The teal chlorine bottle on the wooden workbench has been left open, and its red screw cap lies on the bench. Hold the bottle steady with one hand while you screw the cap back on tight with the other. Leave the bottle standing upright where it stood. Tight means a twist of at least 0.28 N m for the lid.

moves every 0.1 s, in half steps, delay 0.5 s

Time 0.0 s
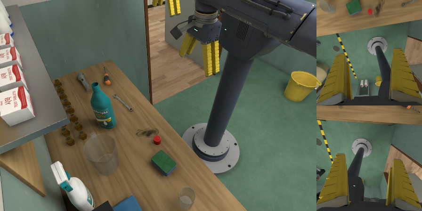C547 R507581469500600500448500585110e476551544 L532595388500600500447500585110e598551334

hold
R496504498498498501500 L497502500500492500500
R492508496497498502500 L493506498500480500500
R480520490493494508500 L485516494500456500500
R470532483488492511500 L476526488500428500500
R456546475484488515500 L465538484500406500500
R444558469482488516500 L456548481500394500500
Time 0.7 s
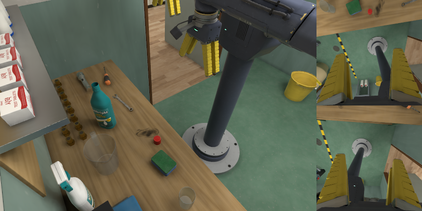C547 R507581469500600500447500585110e476551544 L532595388500600500446500584110e598551334

R432570464480486517500 L449560479500388500500
R426578458480486517500e485574516 L445568477498386501500
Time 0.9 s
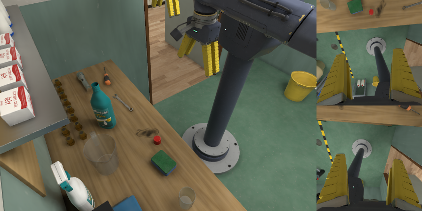C547 R505583468498600497446501584110e475552545 L531596387500600500435500576110e597552334

R423582455479486519500e486580515 L445574477498386501500e466572501
R425582454479486519500e489582516 L449576479498386501500e467576503
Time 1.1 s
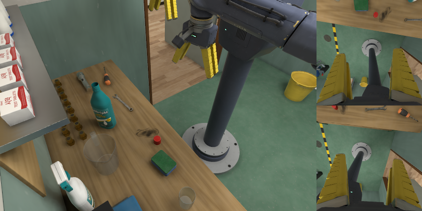C547 R501587465493599492443502582110e474555546 L528600386500600500414500551110e595555334

R427582453479486519500e494580515 L451580479498386501500e470578503
R425582451480486520500e495584514 L456580481498386501500
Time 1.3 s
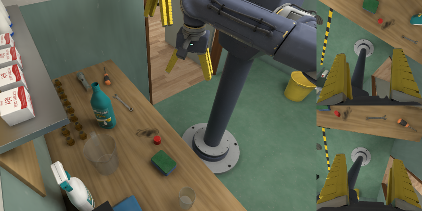C547 R494594462488598485439504579110e473561548 L522606384500600500401500513110e591561334

R425584451480486520500e498580511 L458584481500386503500
R427584450479486519500e500564513 L461584482500386503500
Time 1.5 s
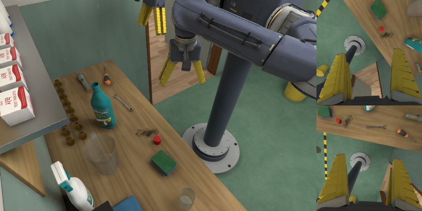C547 R486603457483596478434505575110e471569549 L517613381500600500404500473110e587567334

R430584448479486519500e501548512 L465588484498386501500
R431584445479486519500e502550506 L468588487498386501500
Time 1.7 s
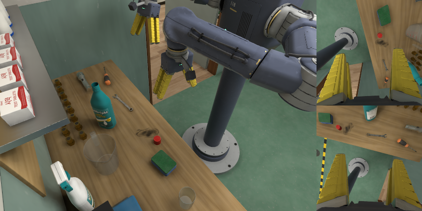C547 R479611452478593471430506571110e471577551 L512622379501600500423500437110e584575334

R435584444479486519500e503552498 L472590489498386501500
R438584442479486519500e504558492 L476590491498386501500
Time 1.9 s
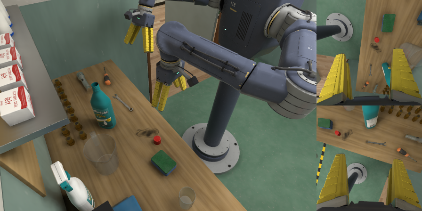C547 R471620447474589464426506567110e470585551 L507630377501600500454500411110e581584335

R445576444477486520500e507566490 L480584493498386501500
R456568448477488520500 L484574492498386501500
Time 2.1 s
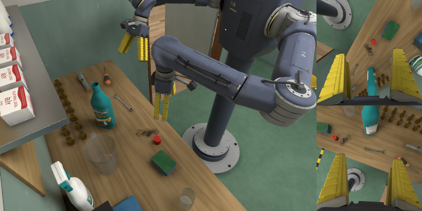C547 R464628442471585456423506563110e470590552 L503639375501600500493500400110e579592336

R467554457480488517500 L489560496498398501500e500558517
R475542464484490515500 L493548498498414501500e503530508
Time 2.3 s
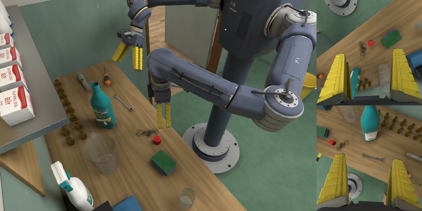C547 R457637436468580449419505559110e471595552 L500648374501600500534500406110e577601338

R482530473487492510500 L494534499498438501500e503506500
R490520483490496507500 L496520498498458501500e500494497
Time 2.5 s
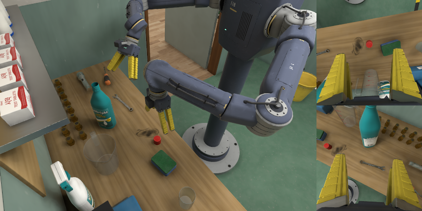C547 R451645430466574442416504554110e471601550 L498657373501600500568499427110e577610341

R493510490 L499510498498478501500e502492496
hold
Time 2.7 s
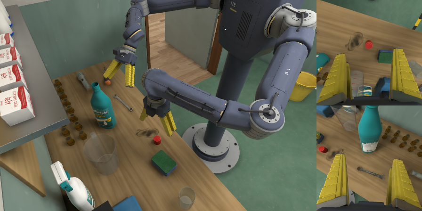C547 R447651425464568436414502550110e472608549 L497664373501600500591499458110e576617343

hold
hold
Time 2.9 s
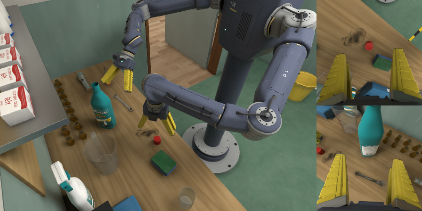C547 R445655422464564432412501547110e473613549 L496668373501600500598499481110e576618343

R494508485 L500514500500500500487e502498499
R486518468 L502528499500500500472e503500498
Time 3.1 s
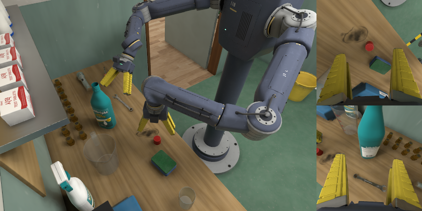C547 R445656421463562431412500547110e474614548 L496669372500600500600500491110e576617343

R475528447 L502546499e506514501
R468532434e497496430 L503556500500500500460
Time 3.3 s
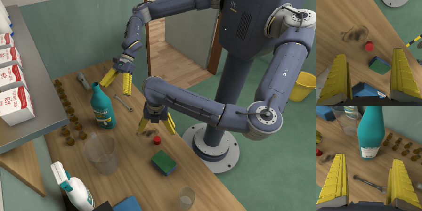C547 R444656421463562430412500547110e474615548 L496669372500600500600500491110e577617343

R465530431e499490423 L501560502500500500466
R466522435e499484426 L500554500501500502469
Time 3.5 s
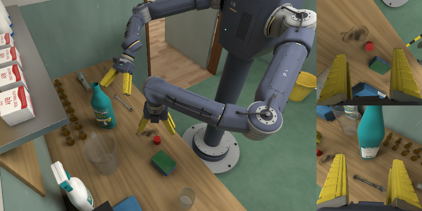C547 R444656420463562430412500547110e474615547 L496670373500600500600500491110e577617343

R472514446e499478436 L500544500
R476508455e499472446 L500536500
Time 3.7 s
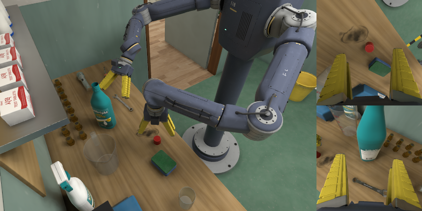C547 R442659415463562430412500547110e474616542 L496674372500600499600500491101e577617343

R484504469e501482464 L500524500500500500500
R490502483 L501514502
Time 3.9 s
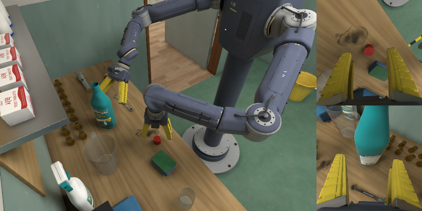C547 R438662408464562430412500547110e473615534 L497681372501600500600499491075e577621344

L500506500
hold
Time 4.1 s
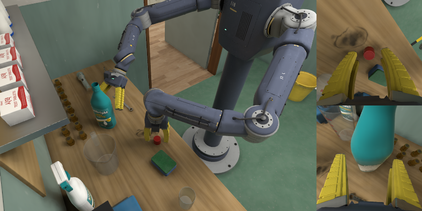C547 R435664402463562430412500547110e473613527 L497685372500600500600500491058e578624345

hold
R500500500500500500460 L500500500500500500460
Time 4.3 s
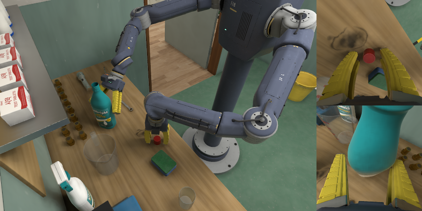C547 R433665399463562430412500547110e473611522 L497688372500600500600500491058e578626345

R500500500500498500460 L500500500500500500460
R500500500500498500460 L500500500500500500460
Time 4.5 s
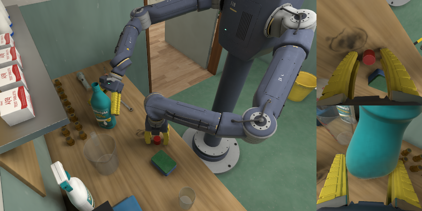C547 R432665398463562430412500547110e474611521 L497689372500600500600500491058e578626345

L500500500500500500460
L500500500500500500460
R500500500500502500460 L500500500500500500469
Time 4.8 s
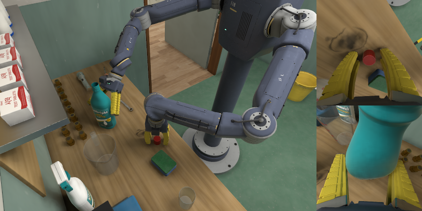C547 R432665398463562430412500547110e474611521 L497689372500600500600500491058e578626345

R502500499500502500460
R502498499500500500490
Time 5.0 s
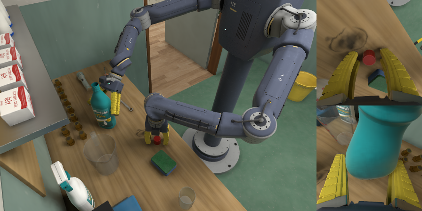C547 R432665398464562430411500546110e474611521 L497689372500600500600500491050e578626345

R500498500500498500490
R500498500500500500490
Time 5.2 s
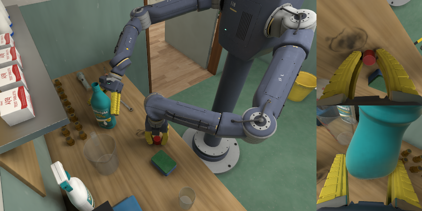C547 R432665398464562430411500546100e474611521 L497689372500600500600500491025e578626345

R500498500500500500490
hold
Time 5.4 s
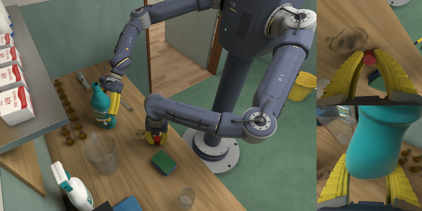C547 R432665398463562430412500547084e474611521 L497689372500600500600500491024e578626345

hold
hold
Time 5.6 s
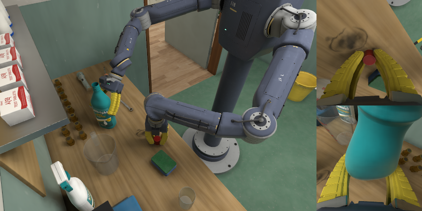C547 R433665398464562430412500547083e474611521 L497689372500600500600500491023e578626345

hold
hold
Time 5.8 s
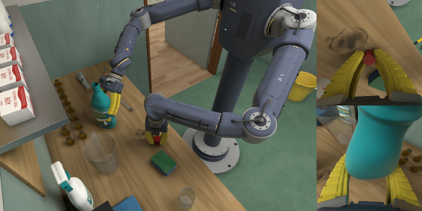C547 R432665398463562430412500547083e474611521 L497689372500600500600500491023e578626345

hold
R500496500
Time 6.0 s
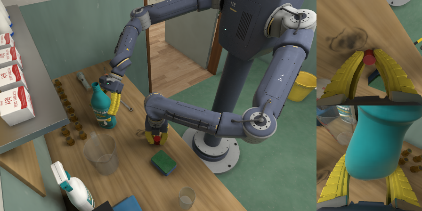C547 R432665398464562430411500547083e474611521 L497689372500600500600500491023e578626345

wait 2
R500494500 L500488500500494500500
R500490500 L500472500500484500500
R501484502 L500442500500470500500
R501478502 L498414501500458500500e494450485
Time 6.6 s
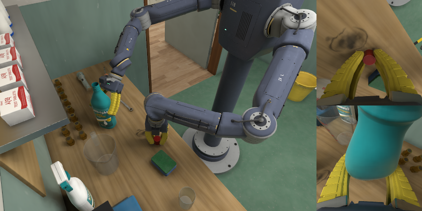C547 R432665398464562430411500547083e474611521 L497689372500600500600500491023e578626345

R504474502 L495376504500452500500e486422481
R507468502 L494352505500450497500
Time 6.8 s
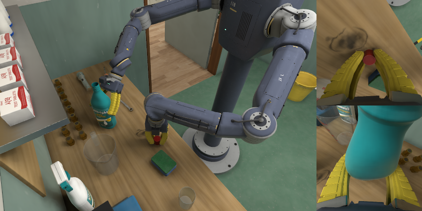C547 R432665398464562430411500546083e474611521 L497689372500600500600500491023e578626345

R514464505 L490340507500450497500
R520466507 L486338511502450499500
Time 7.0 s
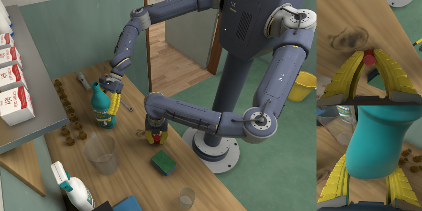C547 R432665398464562430411500546083e473610521 L497685372500600500600500498023e578624344

R532476509 L478340517500450500500e463392508
R538488511 L470342523499450498500
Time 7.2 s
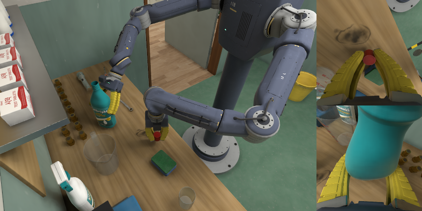C547 R432663398464562430411500547083e473609522 L496675373500600500599501515023e577616342

R543494510 L455348534500450497500e445382537
R544498512 L443358543502452499500e437388556
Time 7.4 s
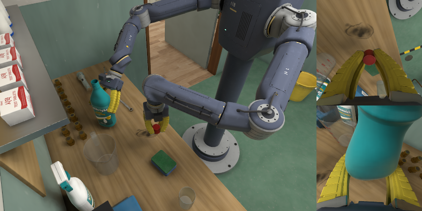C547 R433660398464562430412500547083e473607523 L496659373500600500595500532023e575607341

R540500510 L421380558500452500500e424402578
R536502511500500500500 L402408572498450501500e413416601
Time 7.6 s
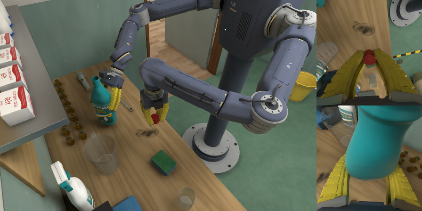C547 R436657399464562430412500547083e472606524 L494643374500600500587500549022e571597342

R530500507 L392446579498450501500
R526498508 L394474578498452501500
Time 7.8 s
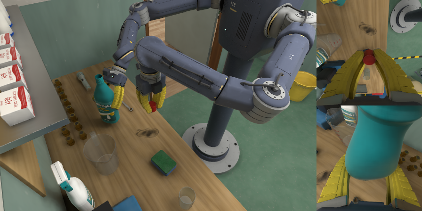C547 R440656400463562430412500547083e472606526 L490627377500600500577500564022e566585345

R521496504 L410498566498456501500
R516500505 L427508553498462504500
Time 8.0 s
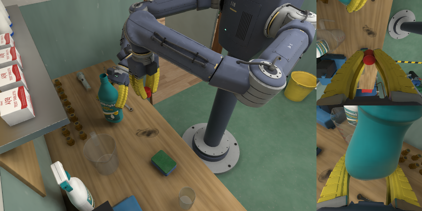C547 R444656401463562430412500547083e472607527 L484612382501600501565499576022e558574353

R512498503 L451510535498472504500
L470510520500482503500
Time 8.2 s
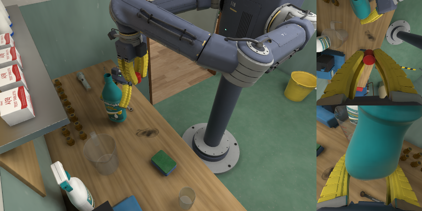C547 R448657402463562430412500547083e472608528 L473604390501600501550499587022e549567365

R504496502 L486506508
hold
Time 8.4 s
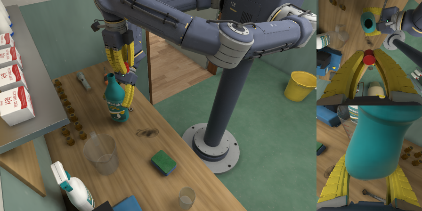C547 R450657402463562430412500547083e472608529 L463602397502600501535499594022e540565378

R501496502
L500502500
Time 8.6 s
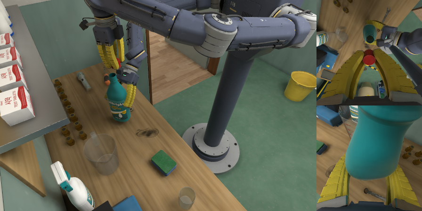C547 R452657402463562430412500547083e472608529 L456602402501600501522499598022e536566385

hold
hold
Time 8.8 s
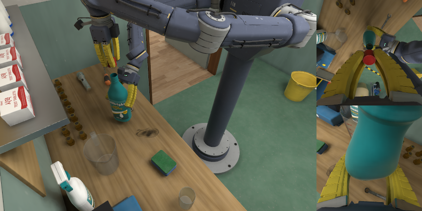C547 R452657403463562430412500547083e472608529 L454603404500600501517499599022e535566388

L500518500
L501536502
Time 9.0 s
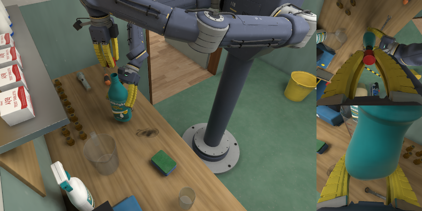C547 R453657403463562430412500547083e472608529 L453603404500600500517500599022e535566387

L501546502
L501540502
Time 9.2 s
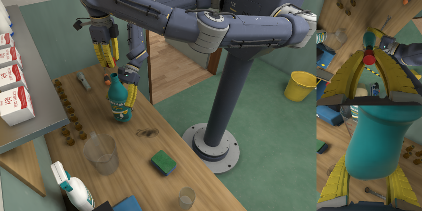C547 R452657403463562430412500547083e472608529 L453603404500600501517500599022e535566388

L501530502
L500520500
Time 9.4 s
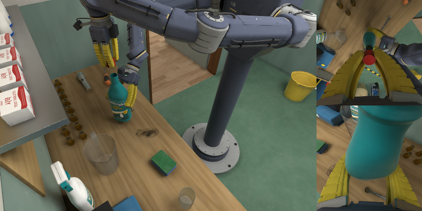C547 R452657403463562430412500547083e472608529 L453603404500600500517500599022e535567387

hold
hold
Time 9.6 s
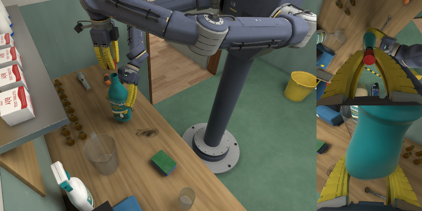C547 R452657403463562430412500547083e472608529 L453608404500600500517500599022e535570386

L500500500
hold
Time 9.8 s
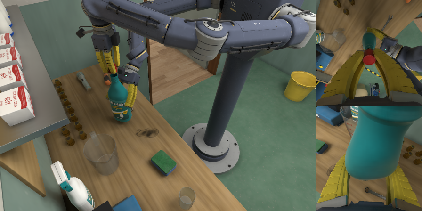C547 R452657403463562430412500547083e472608529 L453612405500600500517500599022e535573385

hold
L501504502
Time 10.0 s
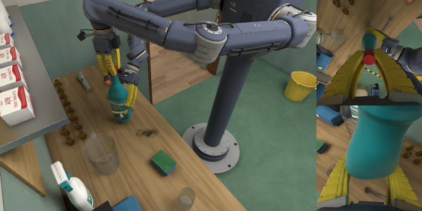C547 R452657403463562430412500547083e472608529 L453614404500600500517500599022e535574385

L501508502
L500512500
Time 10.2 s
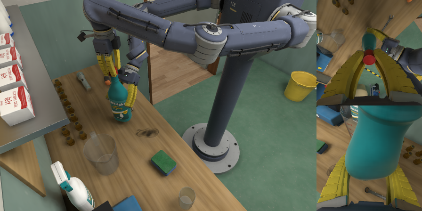C547 R452657403463562430412500547083e472608529 L453614404500600500517500599022e535574385

L502512499
L502512499
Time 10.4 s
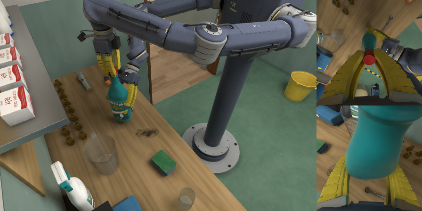C547 R452657403463562430412500547083e472608529 L453614404500600501517500599022e535574385

L500514500
L500516500
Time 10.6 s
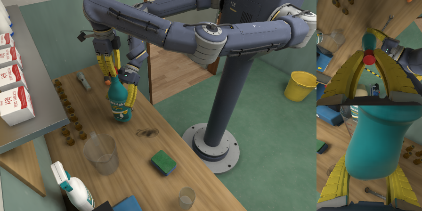C547 R452657403463562430412500547083e472608529 L453614405500600500517500599022e535574384

L500520500
L500514500
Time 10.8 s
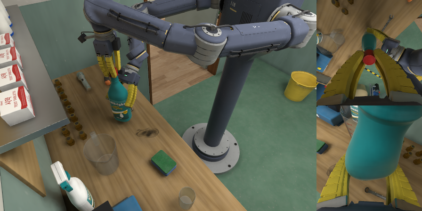C547 R452658403463562431412500547083e472608529 L453616405500600500517500599022e535575384

L500510500
L500510500
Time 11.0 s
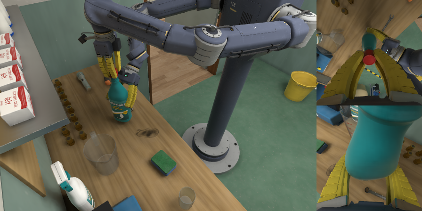C547 R452658403463562431412500547083e472609529 L453616404500600500517500599023e535575384

L500510500
hold
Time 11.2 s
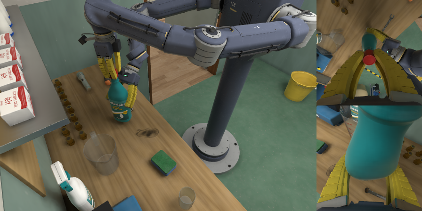C547 R452657402463561430412500547083e472608529 L453618405500600500517500599022e535577384

hold
L501502502
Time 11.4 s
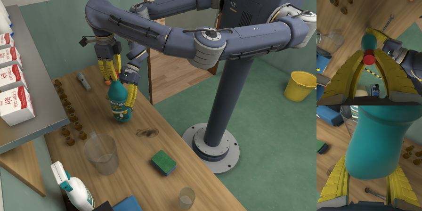C547 R452657403463562430412500547083e472608529 L453619404500600501517499599022e535578384

hold
L501502502500504500500
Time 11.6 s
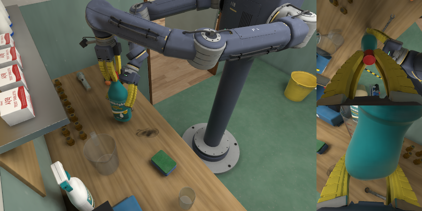C547 R452657403464562430412501547083e472608529 L453620404500600501517499599022e535579383

L500502500500522500500
L500502500500544500500
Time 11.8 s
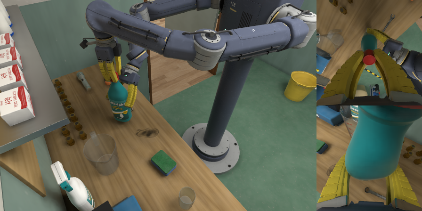C547 R452657403464562430412501547083e472609529 L453621404500600501517499599022e535579383

L500504500500564500500
L501502502500576500500
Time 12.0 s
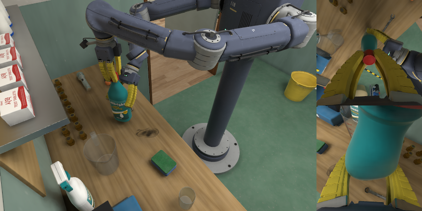C547 R452657403464562430412501547083e472609529 L453621404500600500517500599022e535579383

L501502502500582500500
L501504502500584500500
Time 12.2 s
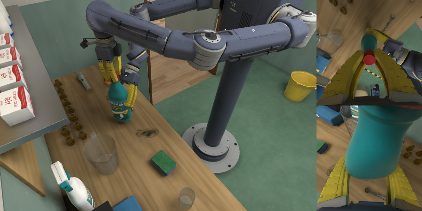C547 R452657403463562430412500547083e472609529 L453621405500600501519500598022e535578383

L501504502500582500500
L500504500500582500500
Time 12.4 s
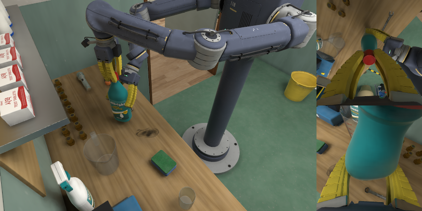C547 R452657403463562430412501547083e472609529 L453621404500600501537499593022e536577383

L500502500500582500500
L500504500498584501500
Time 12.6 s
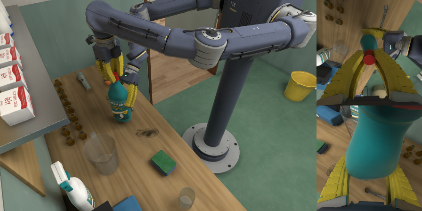C547 R452657403463562430412500547083e472609529 L453621404500600501561499579022e536576383

L501504502498584501500
L501504502500582500500
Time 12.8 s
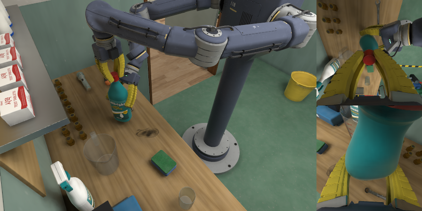C547 R452658403463562430412500547083e472609529 L453621404500600501582499558022e536574383

L501504502500582500500
L500504500500584500500
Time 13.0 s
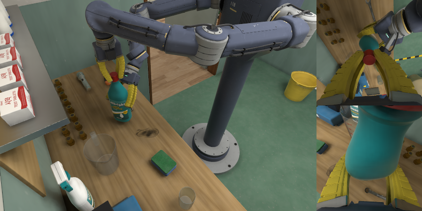C547 R452658403463562430412500547083e472609529 L453621404500600501595499532022e536573383

L500504500500584500500
L500504500500582500500
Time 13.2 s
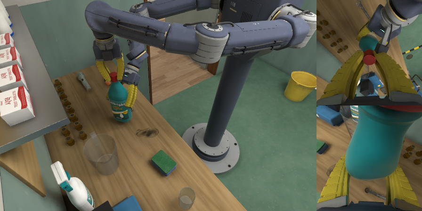C547 R452657403463562430412500547083e472609529 L453621404500600500600500503022e536572383

L501504502500582500500
L501504502500584500500
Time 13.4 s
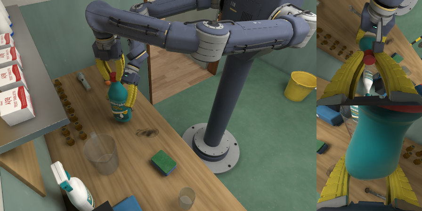C547 R452657403463562430412500547083e472609529 L453621404500600500597500475022e536571383

L501504502500584500500
L501504502500584500500
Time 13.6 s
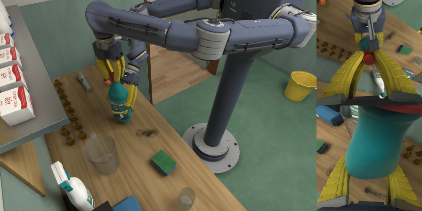C547 R452657403463562430412500547083e472609529 L453621404500600500585500448022e537569383

L501504502500582500500
L500504503500582500500
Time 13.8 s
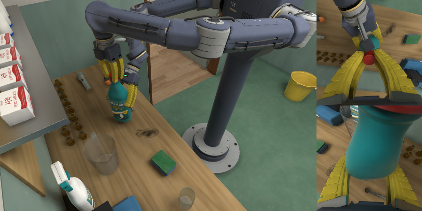C547 R452657402463562430412500547083e472609529 L453621404500600500567500426022e537568383

L500504500500584500500
L501506502500584500500
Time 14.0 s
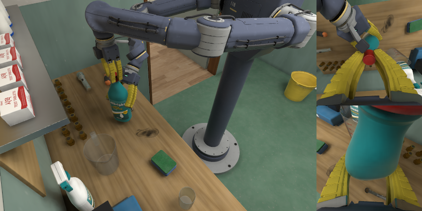C547 R452657403463562430412500547083e472609529 L453621404500600500542500409022e537567383

L500504500500584500500
L501504502500584500500
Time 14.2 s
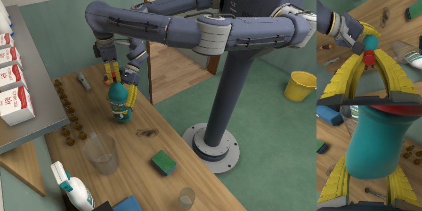C547 R452657402463562430412500547083e472609529 L453621404500600500514500401022e537566383

L501504502500582500500
L501504502500582500500
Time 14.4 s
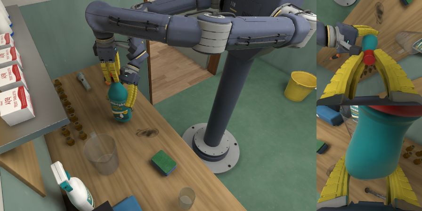C547 R452657403463562430412500547083e472609529 L453621404500600500485500401022e537565384

L500502500500584500500
L500504500500584500500
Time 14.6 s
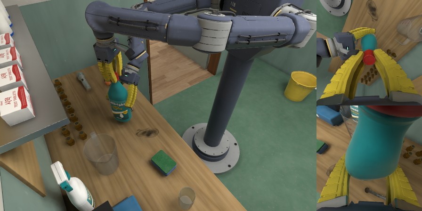C547 R452658403463562430412500547083e472609529 L453621404500600500457500410022e537565384

L501504502500584500500
L501504502500578500500
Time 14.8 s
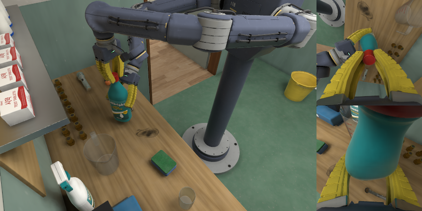C547 R452657403463561430412500547083e472609529 L453621404500600500433500426022e537564384

L500504503500568500500
L501504502499556498500
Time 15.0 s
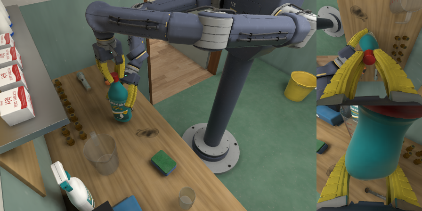C547 R452657402463562430412500547083e472609529 L453621404500600500414500448022e537563384

L500506500499542498500
L501506502500528500500
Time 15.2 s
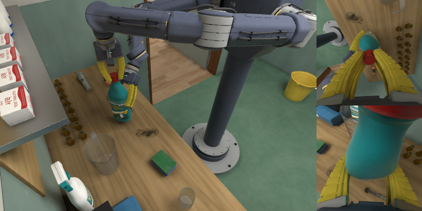C547 R452657403463562430412500547083e472609529 L453621404499600500403500476022e538563384

L501504502500516500500
R501496502500500500500 L500500500500496500500
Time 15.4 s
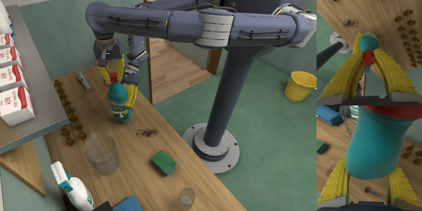C547 R452657403463562431412500548083e472609529 L453621404499600500400499501022e538562384

hold
L500500500
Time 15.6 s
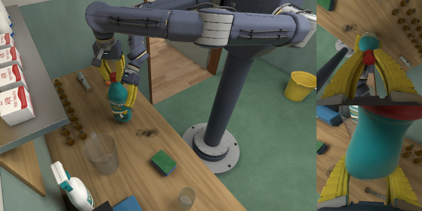C547 R452657403462562431412500548083e472609529 L453622404500600500402500518022e537562385

hold
hold
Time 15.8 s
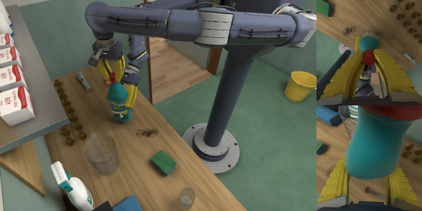C547 R452658402462562431413500549083e472609529 L453622404500600500403500524023e538562385

L500500500500498500536
hold
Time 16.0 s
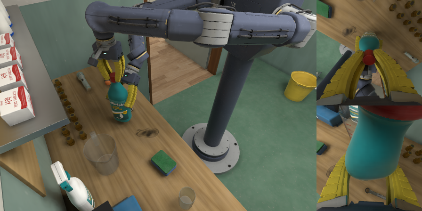C547 R452657402463562430412501548083e472609529 L453621404500600500403500523022e537562385

hold
hold
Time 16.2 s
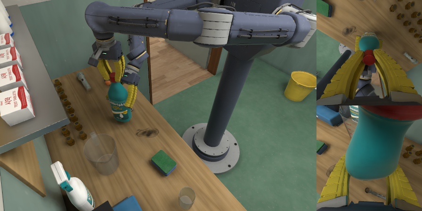C547 R452657403463562431412500548083e472609529 L453622404500600500403500523022e537562385

R501496502500504500500
hold
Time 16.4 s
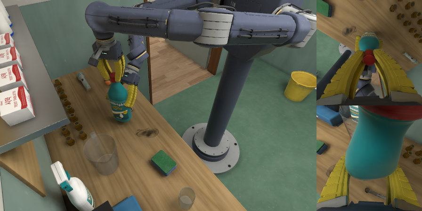C547 R452657403463562431412500548083e472609529 L453622404500600500403500523022e537562385

R503496500500500500500
R500498500500498500500
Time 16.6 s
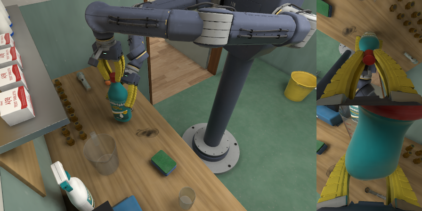C547 R452658403463562431412500548083e472609529 L453622404500600500403500523022e537562385

L500496500500498500505
L502484499
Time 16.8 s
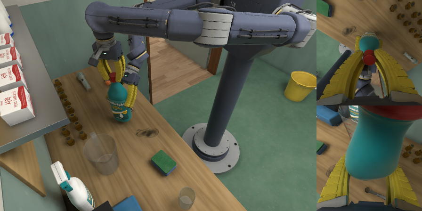C547 R452657403462562431413500549083e472609529 L453622404500600500403500522039e537562385

L509466498500500500516
L522442493
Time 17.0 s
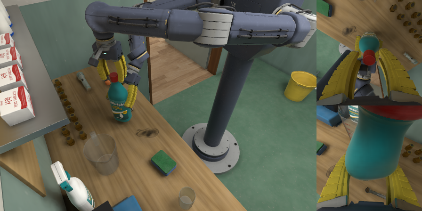C547 R452657403461562432413500549083e472609529 L453622404500600500402500522056e537562385

R496494501 L540432487500500500527
R485494496 L557436479
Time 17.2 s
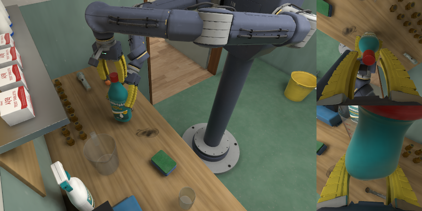C547 R452658402462562431413500549083e472609529 L453622404500600500402500522056e537562385

R467492493500498500500 L571452474500500500518
R445494487 L581468471
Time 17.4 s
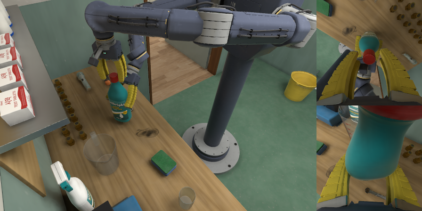C547 R452658402462562431413500549083e472609529 L453620404500600500402500521056e538560385

R428496484500498500500 L584480472502500499514
R428506484501498502500 L579488472
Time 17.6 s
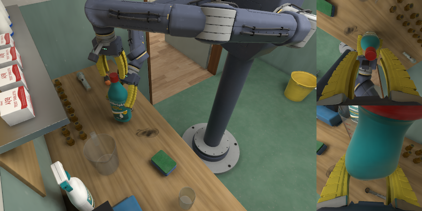C547 R452658403462562431413500549083e472609529 L456613403500600500402500521070e541555382

R440516488 L567494476500500497508
R464530492500498500500 L549498485
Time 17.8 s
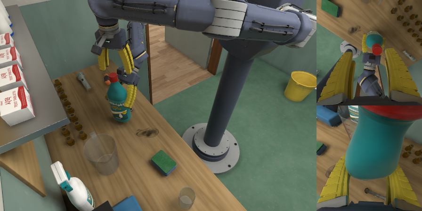C547 R450657402462562431413500548083e472608528 L462607401499600500402499521086e547550375

R485534496500498500500 L528500491
R496528501 L512502496
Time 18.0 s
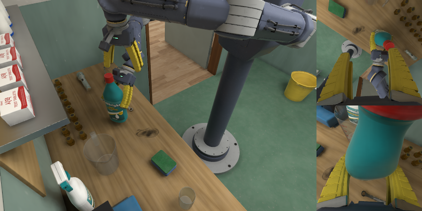C547 R443657400463562431412501548083e472607526 L471604398499600499402499521097e554547367

R501514502 L504500499
hold
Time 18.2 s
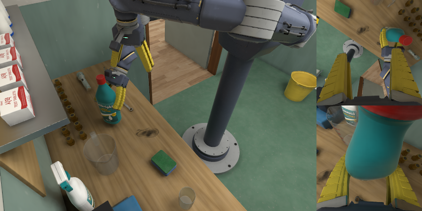C547 R436659399463562431412500547083e472607523 L479603395499600500402499521108e560546361

hold
hold
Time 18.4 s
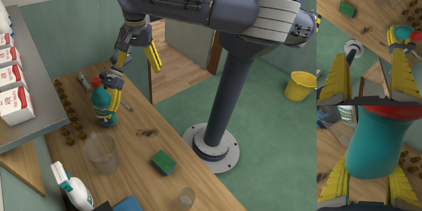C547 R433662398464562430411501546083e473609521 L483603394499600499402499521110e562546359

R500502500500500500523
hold
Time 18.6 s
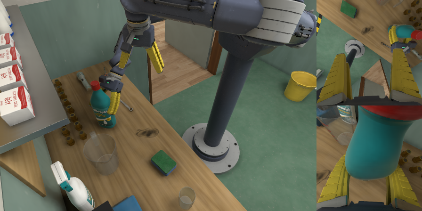C547 R432665398464562430411500546083e473610521 L484603394499600500402499521110e563546358

hold
hold
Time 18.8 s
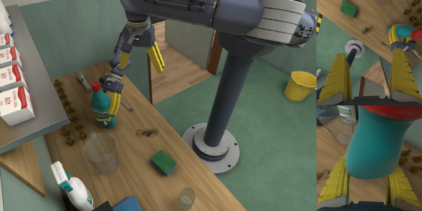C547 R432665398464561430411500546083e473610521 L484603394500600500402500521110e563546358

hold
hold
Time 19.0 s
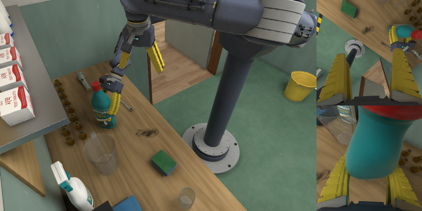C547 R433665398464561430411500546083e473610521 L484603394500600500402500521110e563546358

R504500505
R509494516
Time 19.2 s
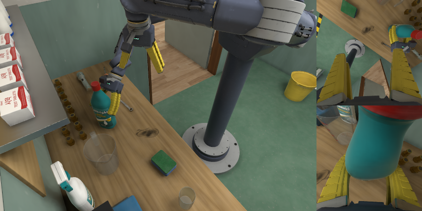C547 R432665398464561430411500546089e473610521 L484603394500600500402500521110e563546358

R518486534
R527474555
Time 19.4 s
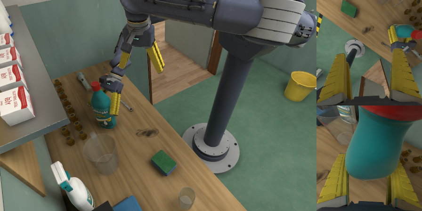C547 R432665398464561430411500546110e473610521 L484603394500600500402500521110e563546358

R535464569
R537458575
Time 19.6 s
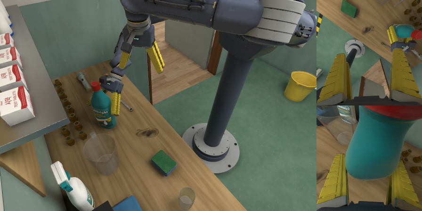C547 R432665398464561430411500546110e473610521 L484603394500600500402500521110e563546358

R537454572
R535450569
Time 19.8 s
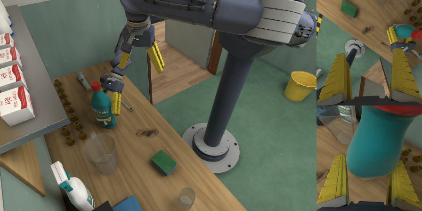C547 R434664400464561430411500546110e473610525 L484603394500600500402500521110e563546358

R532452561502498499500
R524466545
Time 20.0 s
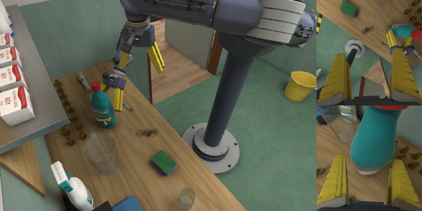C547 R437661406463561430411500546110e472608533 L484603394500600500402500521110e563546358

R514480525
hold
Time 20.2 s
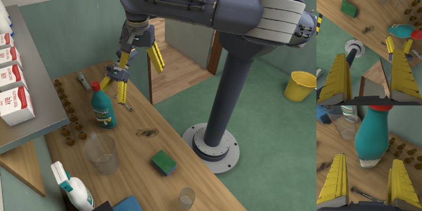C547 R441657414463561430411500546110e471605542 L484603394500600500402500521110e563546358

R501498502
hold
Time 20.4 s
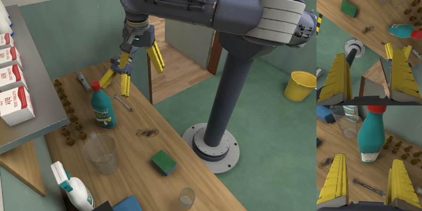C547 R445652421463561430411500546110e471602549 L484603394500600500402500521110e563546358

hold
hold
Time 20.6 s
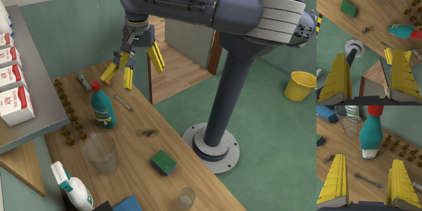C547 R447649425464562430411500546110e471600552 L484603394500600500402500521110e563546358

hold
hold
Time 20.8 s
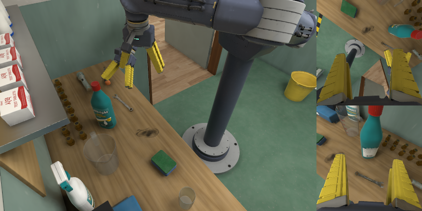C547 R447648425464562430411500546110e471600552 L484603394500600500402500521110e563546358

hold
hold
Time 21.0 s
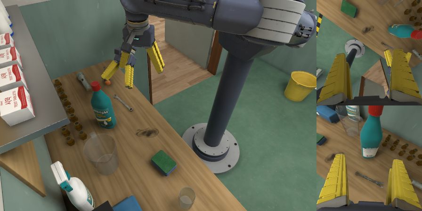C547 R447648425464562430411500546110e471600552 L484603394500600500402500521110e563546358

hold
hold
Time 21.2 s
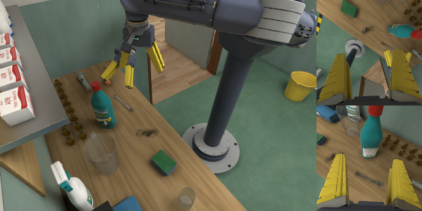C547 R447648425464562430411500546110e471600552 L484603394500600500402500521110e563546358

hold
hold
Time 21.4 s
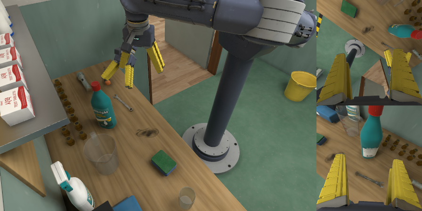C547 R447648425464562430411500546110e471600552 L484603394500600500402500521110e563546358

hold
hold
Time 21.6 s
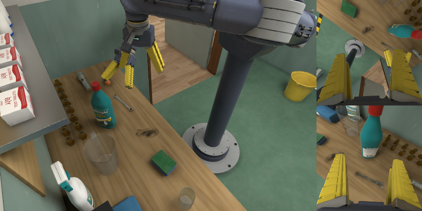C547 R447648425464562430411500546110e471600552 L484603394500600500402500521110e563546358

done
